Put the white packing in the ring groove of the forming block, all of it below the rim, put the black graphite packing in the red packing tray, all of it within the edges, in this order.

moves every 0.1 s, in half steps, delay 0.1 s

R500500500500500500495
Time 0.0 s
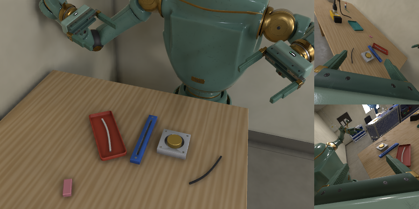C540 R463605458582525449443527422110e438645531 L566603399419542460449481584110e676604440

R503504490501502503500
R504512473505506507491 L502498501
R509522451510512512500
R511532432513518515489
R513538419514520518500e497490461
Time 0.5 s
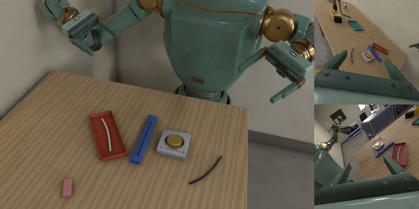C540 R464608450577532445437527427085e438644529 L566603399419542460449481584110e676604440

R514540413516522521489e499488453
R515542411516524521500e499486448
R513542410516524521489e501484445
R513542410516524521500e503482439
R513540410515524523490e509480436
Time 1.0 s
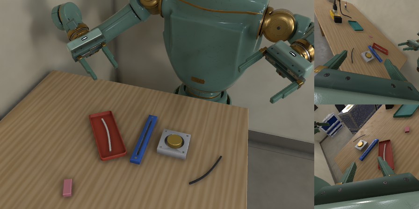C540 R467620426557554438419523445063e437640516 L566603399419542460449481584110e676604440

R513540410515524523500
R514540413516524521489
R514542413516524521500 L499500502
R515540411515524523490e519460429
R514540418515522523500e515448434
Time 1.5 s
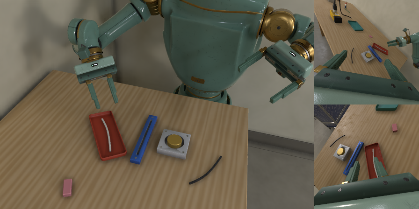C540 R471632402531573439406512467032e441634497 L566603399419542460449481584110e676604440

R512542426514522520500e519446438
R509546442512518517500e518460453
R505548462506512510500e512476475
R502548479502506505500e504492493
R500540491499502502497e499504502
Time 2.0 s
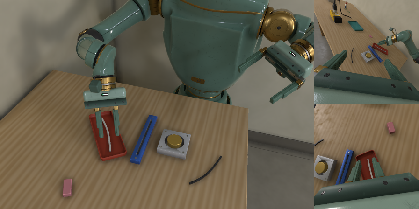C540 R472644386510582444402500482032e445622483 L566603399419542460449481584110e676604440

R501528498500500500497
hold
hold
hold
R499500502
hold
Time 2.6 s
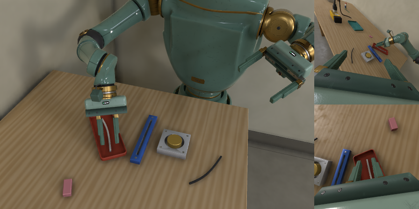C540 R472649385510582444402500482029e445623483 L566603399419542460449481584110e676604440

hold
R501498503
hold
hold
R499500502500500500495
R500502500
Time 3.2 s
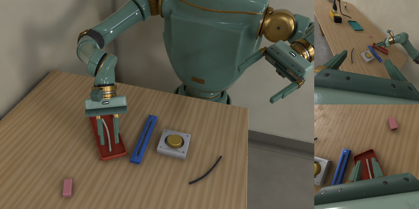C540 R472649386510582444402500482029e445623483 L566603399419542460449481584110e676604440

R501504498500500500494
R501508498500498500500
R501508498500498500496
R501508498
R501508498502500501500
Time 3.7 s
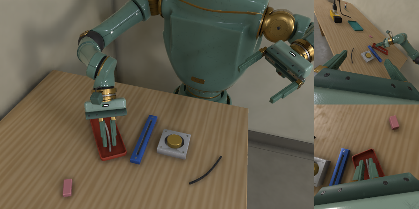C540 R472651385511582444402500481014e446624483 L566603399419542460449481584110e676604440

R501508498
R502506501
R501508503
R499508502
R500498500
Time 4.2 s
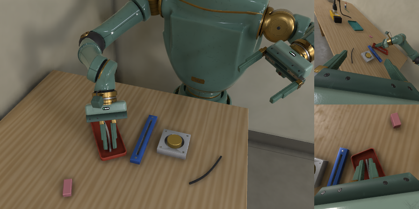C540 R473653385510583445402500481014e446625483 L566603399419542460449481584110e676604440

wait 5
R500498500500500500486
hold
hold
R501498503
hold
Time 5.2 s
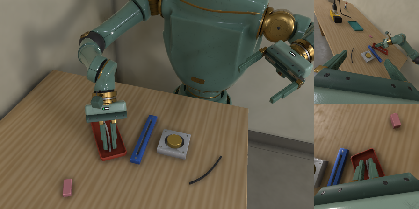C540 R472653385510583445402500481014e446624483 L566603399419542460449481584110e676604440

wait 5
R500498500
hold
R502496501
hold
hold
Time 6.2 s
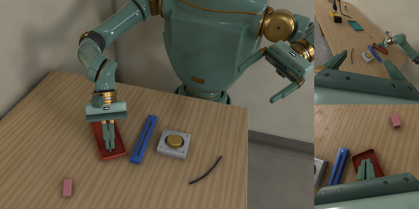C540 R473653385510583445402500481003e446624483 L566603399419542460449481584110e676604440

hold
R499492502
R498484504500502500500
R498470508500506500500
R498456513500510500500
R499440515500514500500
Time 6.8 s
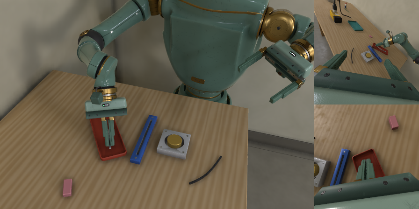C540 R472649385509583445401500483003e445623483 L566603399419542460449481584110e676604440

R502426519500518500500e483448498
R509420522500522500500e484434497
R518422527502524501500e489430495
R532432529502528501500e500434487
R545448531502530501500e505434485
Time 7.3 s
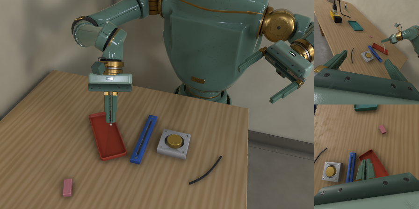C540 R474630391499583444400500502003e442609482 L566603399419542460449481584110e676604440

R558462531500532500500e515430478
R569476532503534499500e528428471
R575488533503536499500e541426467
R576494531502534501500e551426465
R571496528502530501500e556432467
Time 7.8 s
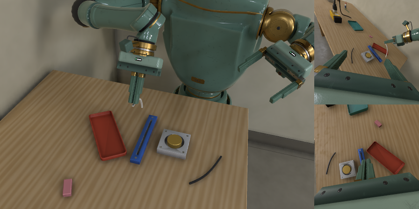C540 R490622399482583447406500533003e447590476 L566603399419542460449481584110e676604440

R565498526502528501500e556440472
R550498520500522500500e546462478
R539500517501516498500
R523500511501510498500
R514498507500506500500
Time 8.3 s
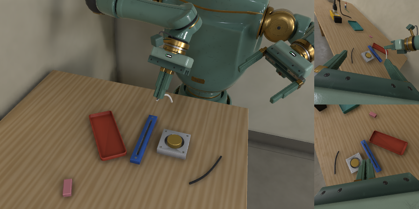C540 R505622405470583453416500554003e460577469 L566603399419542460449481584110e676603440

R507498504
hold
hold
hold
hold
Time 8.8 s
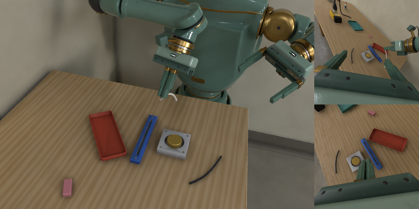C540 R507622406468583453417500556003e462576468 L566603399419542460449481584110e676604440

hold
hold
hold
hold
hold
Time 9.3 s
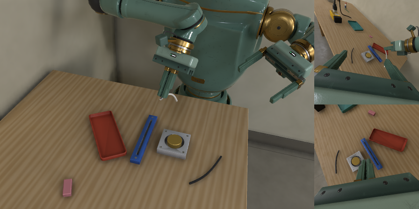C540 R507622406468583453417500556003e462576468 L566603399419542460449481584110e676604440

hold
hold
hold
R499498502500504500500
R501498503500506500500
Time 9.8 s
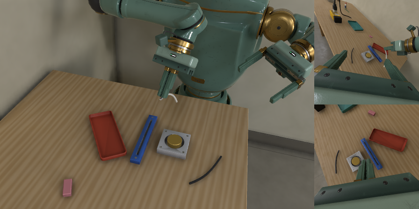C540 R507622406468583453417500556003e462576468 L566603399419542460449481584110e676604440

R503498504500510500500
R502500505500516500500
R501500507502522501500e523482494
R501500507502528501500
R503500508500532500500e530480493
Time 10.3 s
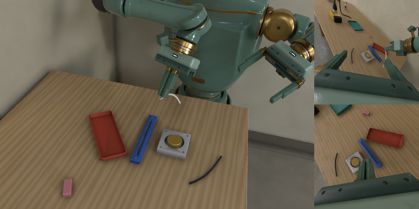C540 R507622406463583458425500566003e466574466 L566603399419542460449481584110e676604440

R504500511500536500500
R504498511502538501500
R504500511502538501500
R504500511500536500500
R504500511500536500500
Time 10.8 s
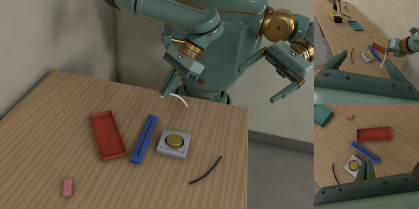C540 R508622409451583473451500587003e475571464 L566603399419542460449481584110e676604440

R504500511502538501500e537488493
R505500512502538501500e538484496
R505500512502536501500e531494495
R505500512500536500500
R505502512500538500500
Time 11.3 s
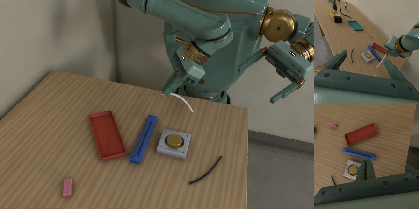C540 R509622411445583492485500599003e484568462 L566603399419542460449481584110e676603440

R505500512502538501500
R507500512502538501500
R508500511500536500500
R506500510500536500500e526496497
R507500512502538501500e525500499
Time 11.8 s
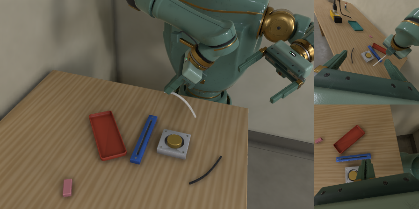C540 R511622414445583511520500598003e491570460 L566603399419542460449481584110e676604440

R508498511502538501500
R508500511500538500500
R508500511500536500500
R508500511502536501500
R508500511502538501500
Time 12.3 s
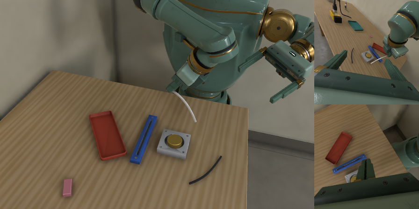C540 R513622417453583530553500585003e497571459 L566603399419542460449481584110e676604440

R510500512502538501500
R509500509500538500500
R509498509500536500500
R511498510502536501500e506502501
R511500510502538501500e507500499
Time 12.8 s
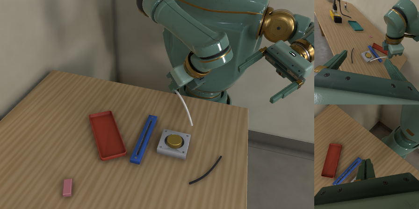C540 R515622419466583544580500561003e499573458 L566603399419542460449481584110e676604440

R510498507500538500500
R510498507500536500500
R508502506502532501500
R508504506502528501500
R506508505500524500500e483506498
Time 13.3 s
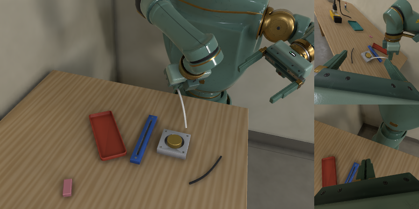C540 R518623421483583553595500530003e498575458 L566603399419542460449481584110e676604440

R505514503500518500500e487510498
R504518500500512500500e489520495
R504522497500506500500e494522495
R502524496
R500524496
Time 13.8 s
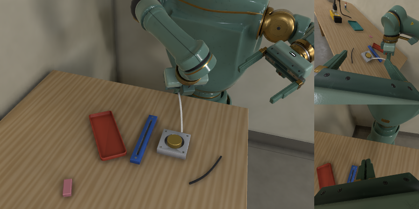C540 R519627421491583556599500516003e495579457 L566603399419542460449481584110e676604440

R502524492
R503524490
R503520490
R503516490498500499500
R504512493
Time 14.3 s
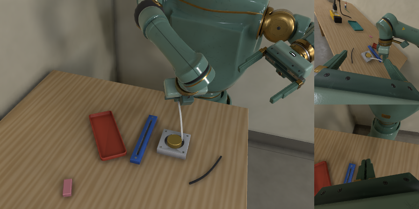C540 R519634419491583556599500516003e498584455 L566603399419542460449481584110e676604440

R502508496
R501504498
hold
hold
hold
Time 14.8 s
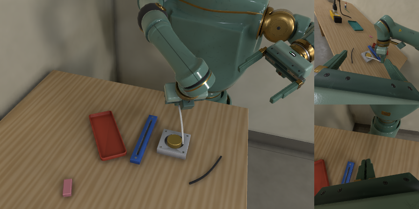C540 R520636417491583555599500516003e500586455 L566603399419542460449481584110e676604440

R491510500500492500500
R483524498500482500500
R480528499500478500500
R477524497500474500500
R474518494500470500500
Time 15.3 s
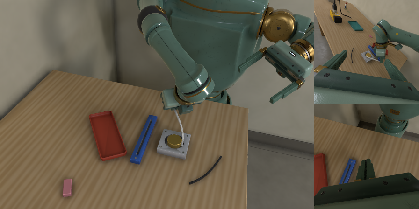C540 R516641417484583554596500529003e500588455 L566603399419542460449481584110e676604440

R473514491500466500500
R472510489500464500500
R470510488499462502500
R471510486499462502500
R475508483500464500500
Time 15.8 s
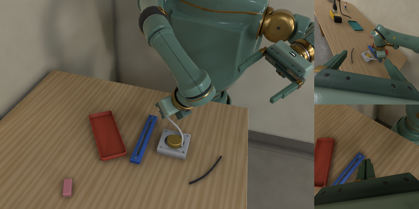C540 R509644414466582547581500558003e501588455 L566603399419542460449481584110e676604440

R476506481500464500500
R478506480499462502500
R479506479497462501500
R482504478498462499500
R483504476500462500500
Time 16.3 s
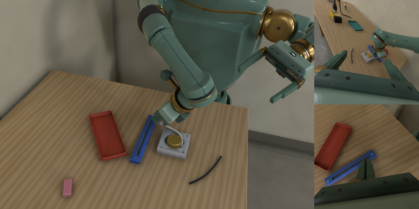C540 R502646408451581532556500583003e500587455 L566603399419542460449481584110e676604440

R486504475499462502500
R487502476497462501500
R490500475498462499500
R493500474498462499500
R495502473498462499500
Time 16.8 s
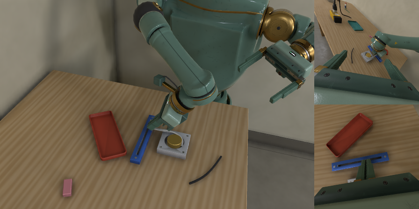C540 R499647401443581513523500597003e497585455 L566603399419542460449481584110e676604440

R496500476498462499500
R496500476498462499500
R499500475498462499500
R502500474498462499500
R503498475498462499500
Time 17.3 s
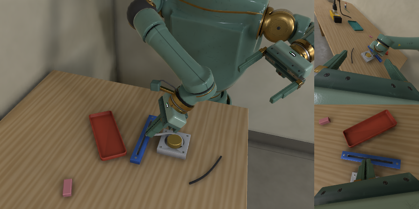C540 R498648394442581492486500599003e492583456 L566603399419542460449481584110e676604440

R504498478498462499500
R508500479498462499500
R508500479498462499500
R508500479500460500500
R510498480500460500500
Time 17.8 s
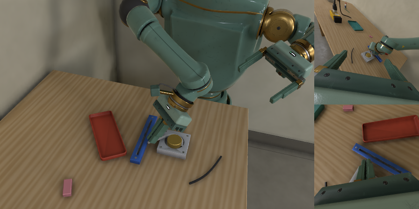C540 R500648388448581472452500588003e486582457 L566603399419542460449481584110e676604440

R513498482498462499500
R512498484498462499500
R513500486498462499500
R513498486498462499500
R515498487498462499500
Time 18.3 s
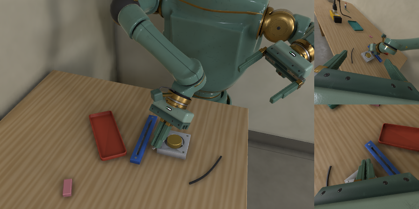C540 R503648383462581455424500565003e480581459 L566603399419542460449481584110e676604440

R517498488499462497500
R515498492499462497500
R515498492498460499500
R515498492498460499500
R516498495500462500500
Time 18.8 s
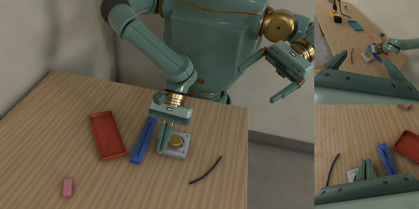C540 R508648380481581444406500533003e472583461 L566603399419542460449481584110e676604440

R515498496500462500500
R516498499498462499500
R514498498498462499500
R515498501499462497500
R515498501499462497500
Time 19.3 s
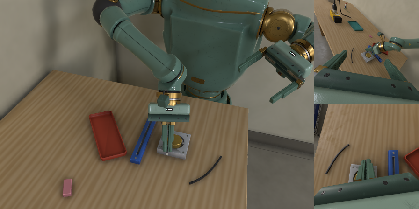C540 R512648379501581441400500497003e466585463 L566603399419542460449481584110e676604440

R513500502500464500510
R510500503
R509500504500498500517
R511500505503500499500
R511498505503496499512
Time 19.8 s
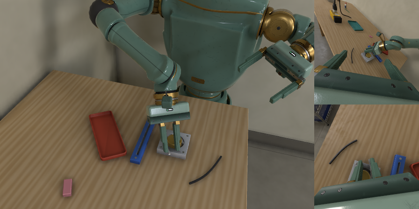C540 R515649380513581443402500478023e463588465 L566603399419542460449481584110e676604440

R513498506502494501500
R513500506502490501512
R514500507502486501500
R513500509500486500509
R513498509500484500500
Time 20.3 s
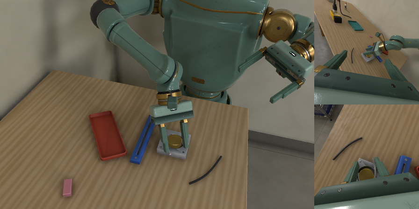C540 R518649381517582446405500469056e463588464 L566603399419542460449481584110e676604440

R510498507503484499500
R506502505
R503506504500498500500
hold
hold
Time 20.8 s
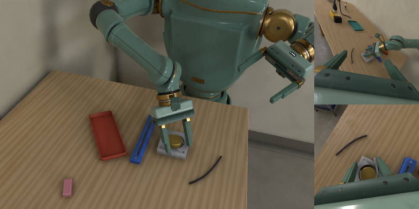C540 R520650382522583448408500462056e463589464 L566603399419542460449481584110e676604440

R502498505501484498503
R502496510502468496504
R501496512502462496500
R501496512504462497500
R501498512504462497500
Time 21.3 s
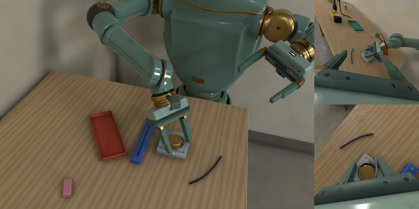C540 R521649384534583456418502442060e460592466 L566603399419542460449481584110e676604440

R501498512502462496504
R498498513502462496500
R498498513504462497500
R499496511504462500500
R499498511505462503500
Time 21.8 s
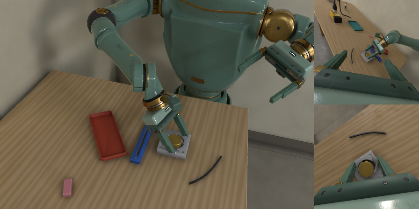C540 R520649387548584474444506418064e460596465 L566603399419542460449481584110e676604440

R499500511504464506500
R499500511503464508500
R497500510502464510500
R498500508502464510500
R496500507502464510500
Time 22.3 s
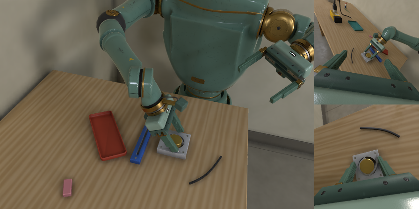C540 R520649389547588493474507404064e468596461 L566603399419542460449481584110e676603440

R496500507502462510500
R496500507501464512500
R496502507498464513500
R496502507498464513500
R495502506498466513500
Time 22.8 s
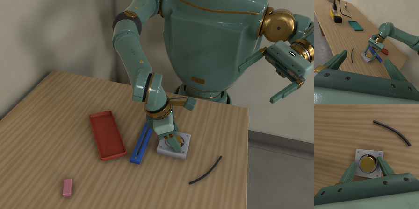C540 R518649391537592509507507401064e481594457 L566603399419542460449481584110e676603440

R495502506497468516500
R495502506495468520500
R496502505493468519500
R496502505494468517500
R494502504493468514500
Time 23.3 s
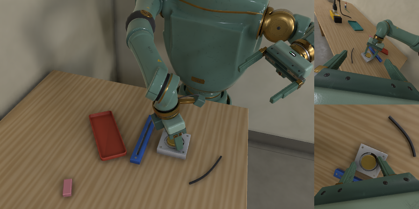C540 R517649392518597514536507407064e491592455 L566603399419542460449481584110e676604440

R494504504492470516500
R496508503488476521500
R501510503486484524500
R505510507489492517500
R507508508
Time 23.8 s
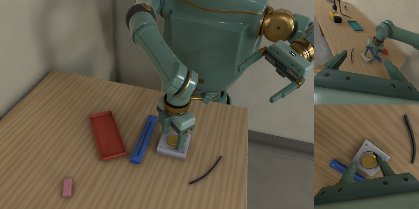C540 R515650392497600505554506416063e491587455 L566603399419542460449481584110e676604440

hold
hold
R510492507498512495500
R509478504493532492492
R502478501495564497500
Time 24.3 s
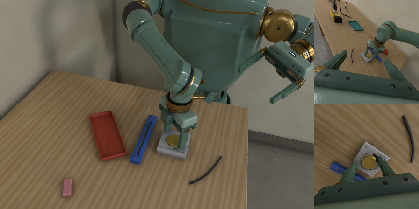C540 R517649392498600502548503412064e489585456 L566604399419542460449481584110e676604440

R500492500500592500493
R502498501502606501500
R500498500502610501492
R499498502502608501500
R504500502502602501500
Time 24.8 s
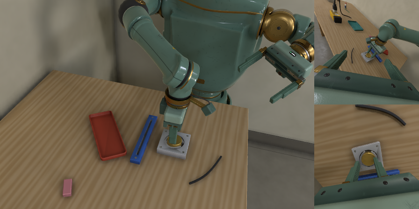C540 R517647392500600500461500408040e486584457 L566603399419542460449481584110e677603440

R514500494501568494500
R525498486499534488500
R529496483497518487500
R531496482494514486500
R530500484486516484500
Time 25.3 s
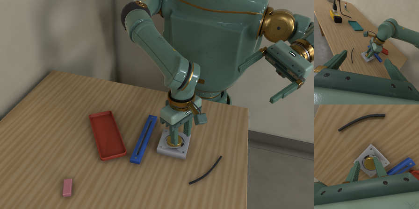C540 R522647389508600497424505436040e488586456 L566603399419542460449481584110e676603440

R529502485478518482500
R519504494474514480500
R507504499472510480500
R497504505473506482500
R496502509480502486500
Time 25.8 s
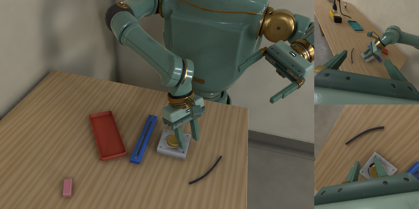C540 R527648387523594475417506444040e475589459 L566603399419542460449481584110e676604440

R497504505488500492500
R500506500
R500510500
R502510501
hold
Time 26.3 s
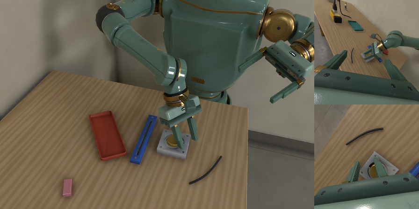C540 R527650387528590467417505444040e468591462 L566603399419542460449481584110e677604440

hold
hold
R502484501500506500500 L519498489
R503462499498514499500 L539498475
R507446495494522499500 L561500461
R510448489491528500497 L577500451
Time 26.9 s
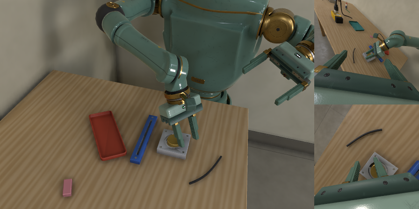C540 R527646387526590465415505448040e468589462 L570603396418542460449481584110e675613440

R515466478490530502500 L582500447
R517486470490532502500 L578500449
R520498468488534501500 L562500459
R519500469488534501497 L543500472
R518498469487534503500 L522500486
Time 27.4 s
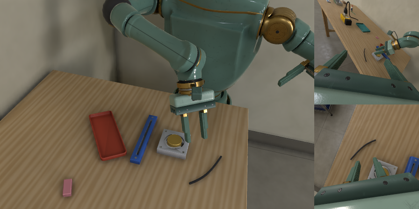C540 R532639381514586451403501474037e475583460 L589603383418542460450481584110e674626444

R518498469487534503500
R519498471488534501500
R519500471488534501496
R517502470490534502500
R516504472490534502500
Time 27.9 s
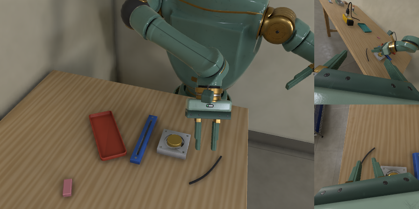C540 R536639372496580440400499506030e490583456 L592603381419542460449481584110e674626445

R512518479488532501500
R509532487490528502500
R504536495492522503500
R502532501495516502500e519534498
R499518502e504528497
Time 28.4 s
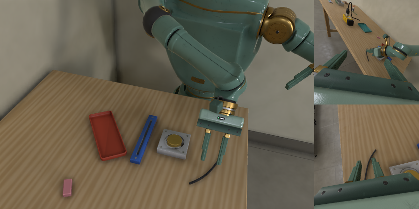C540 R539644366478574437405500532030e505589455 L592604381419542460449481584110e674626445

hold
hold
hold
R500500500
R500498500
R501484503
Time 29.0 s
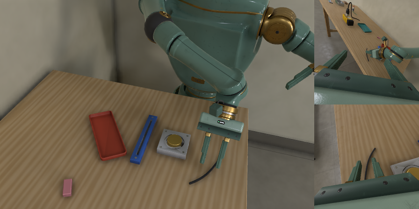C540 R539647366476573437406500535030e505592454 L592603381419542460449481584110e674626445

R497470505501496498503
R493472510504486497500
R491482513507476499506
R488486519510470498500
R487486522511468496500
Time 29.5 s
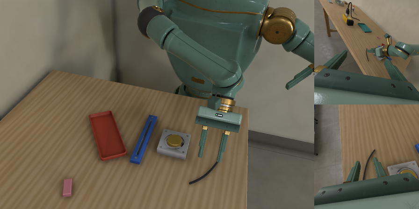C540 R538642368482575437404500526038e499588455 L592603381419542460449481584110e674626445

R487488522510466498500
R487492522510466498500
R486494524510466498500
R486498524512466499503
R486500524511466501500
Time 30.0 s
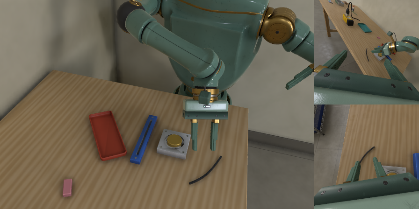C540 R535640374502582442400500495038e483586457 L592604381419542460449481584110e674626445

R487502527511466501500
R487506527512466499500
R485512526513468500500
R486514524513468500500
R486514524512468499500
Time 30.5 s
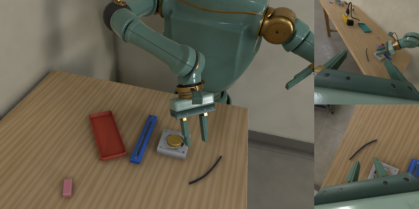C540 R531642381518588455406501465041e473588460 L592603381419542460449481584110e674626445

R487514522510472498500
R490514520510476498500
R493518514506486501500
R496520509502494501500
R496516507498498499500
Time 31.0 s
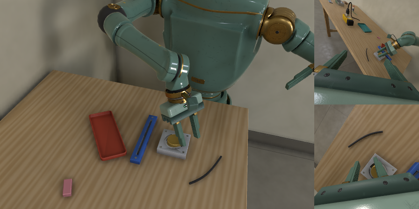C540 R528646387527591469417506445041e469591461 L592604381419542460449481584110e674626445

R496510507497500496500
R498506504
R500508500
R501510498
R501510498
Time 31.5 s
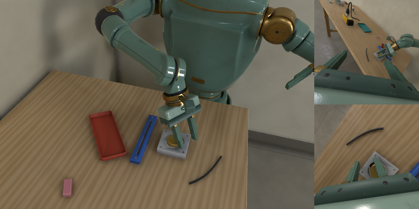C540 R527649387529590468417506444041e467593462 L592603381419542460449481584110e674626445

hold
R502508501
hold
hold
R502486501500506500500
R503466499497512501500
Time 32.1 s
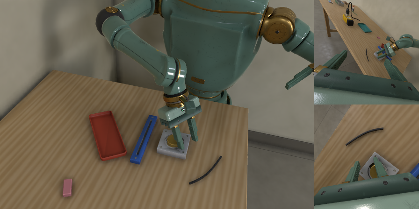C540 R527650387528590467417506444041e467594461 L592603381419542460449481584110e674626445

R507448495493520501500
R511446487491528500497
R515464478491532500500
R518486469488534501500
R519498467488534501500
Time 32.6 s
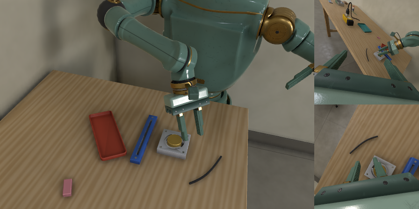C540 R529640384520588457408503462038e470586461 L592603381419542460449481584110e674626445

R520498468488534501496
R519498467488534501500
R518498469487534503500
R518498469487534503500
R518498469488534501497
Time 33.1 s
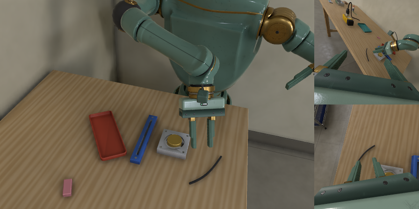C540 R534639375503582444400499493034e483585457 L592604381419542460449481584110e674626445

R519500469488534501500
R518504473490534502500
R512516479490532502500
R507530486490528502500
R503536495492522503500
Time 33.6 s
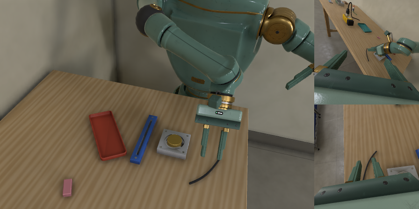C540 R539640367484576437403499524031e500588455 L592603381419542460449481584110e674626445

R500534500495516502500e521538499
R499520502e505532498
R499508502498502499500
hold
R502498501
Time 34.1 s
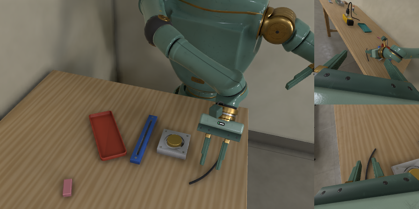C540 R539647366476573436407500536031e505595454 L592604381419542460449481584110e674626445

hold
hold
R500514500500498500493
R502526501500498500491
R501526503
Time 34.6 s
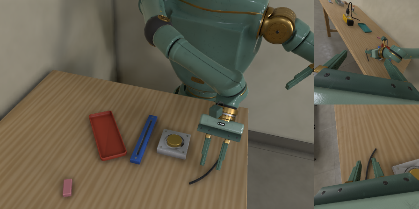C540 R539648365476573436406500535024e505596454 L592603381419542460449481584110e674626445

R499518502500498500497
R499516502e498520499
R500514500e500522500
R500508500
hold
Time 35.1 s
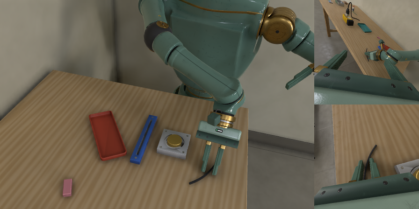C540 R539653366477573436406500534019e505600454 L592603381419542460449481584110e674626445

R500506500500500500481
hold
hold
hold
hold
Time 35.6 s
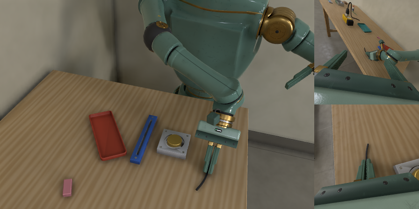C540 R539653366476573436406500534003e505601454 L592603381419542460449481584110e673626445

R504506500501500498500
hold
R505506498
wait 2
R505484498
R505460498
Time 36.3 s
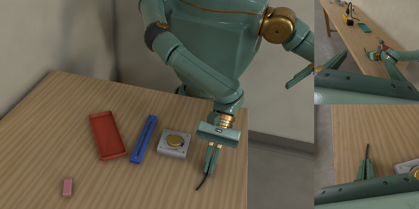C540 R539653366476573436406499535003e505601454 L592603381419542460449481584110e674626445

R497430501
R490414506500498500500
R464422514500490500500 L499498502
R439442524500482500500
R419466534498478499500
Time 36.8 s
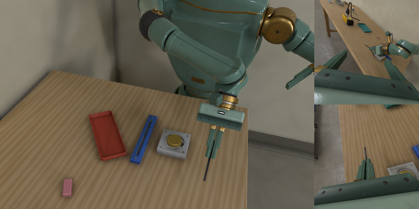C540 R537637367478573435405500531003e498590454 L592603381418542460449481584110e674626445

R410486538498476499500
R405496540500474500500
R405500540500474500500
R406500541500474500500
R406500541500474500500
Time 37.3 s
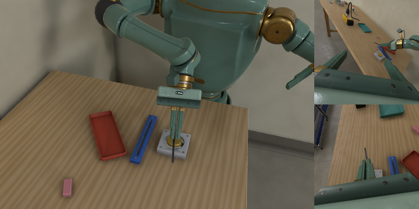C540 R513633377494573432400500509003e464586464 L592603381419542460449481584110e674626445

R406500541500474500500
R405502543500474500500
R405500543500474500500
R407500544500474500500
R410504543502474501500
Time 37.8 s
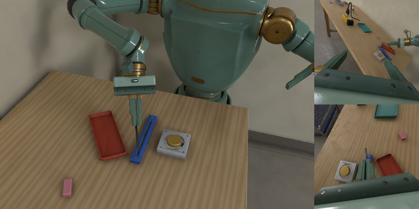C540 R488632389510573432401500485003e440590484 L592603381419542460449481584110e674626445

R414508538500476500500e457512570
R434524530500482500500e470516552
R456540521500488500500e481522533
R477546511
R491538505
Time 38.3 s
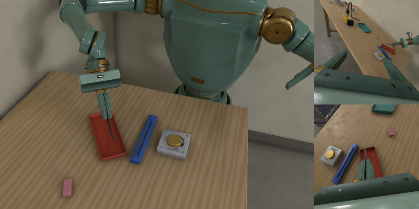C540 R469638398523573435406500467003e429594500 L592603381419542460449481584110e674626445

R498524504
hold
hold
hold
hold
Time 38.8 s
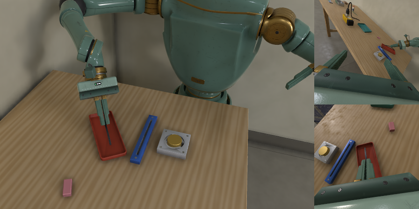C540 R468643398523573436406500467003e429597501 L592603381419542460449481584110e674626445

hold
R502514501
R502530501
R501532503
R501524503
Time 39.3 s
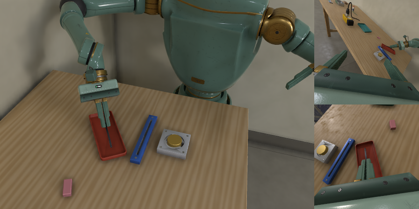C540 R468647398523573436406500467003e429599501 L592603381419542460449481584110e674626445

R501520503
R500518500500498500516
R500512500
R500504500500500500500
R499498502
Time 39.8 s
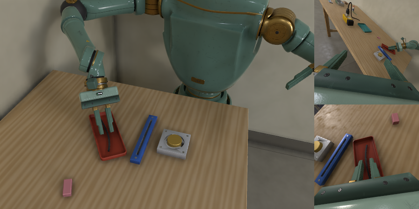C540 R468652399524573436406500466019e429602500 L592603381419542460449481584110e674626445

hold
hold
hold
R500478500
R499454502500500500512
R500438504
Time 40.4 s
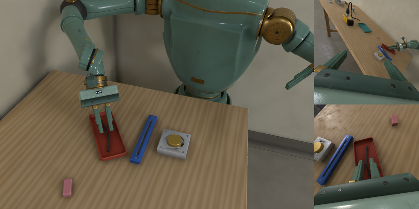C540 R468649398523573436406500466019e429601500 L592603381419542460449481584110e674626445

R500428509500500500524
R498420513
R495418515500500500511e497456514
R496432513
R497452510
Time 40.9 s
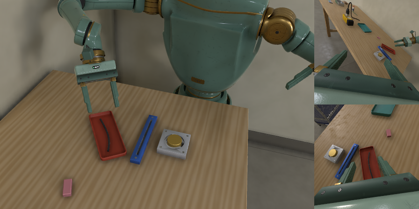C540 R467629401523573435406500467066e428592504 L592603381419542460449481584110e674626445

R498476504
R499492502
hold
hold
hold
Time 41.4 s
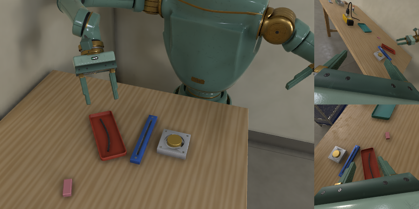C540 R467625402523573436406500466066e428589505 L592603381419542460449481584110e674626445

hold
hold
hold
hold
hold
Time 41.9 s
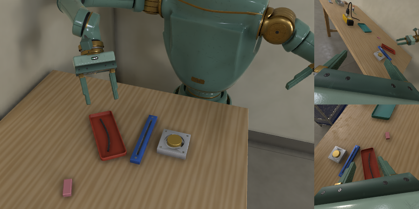C540 R467625402523573436406500466066e428589505 L592603381419542460449481584110e674626445

done
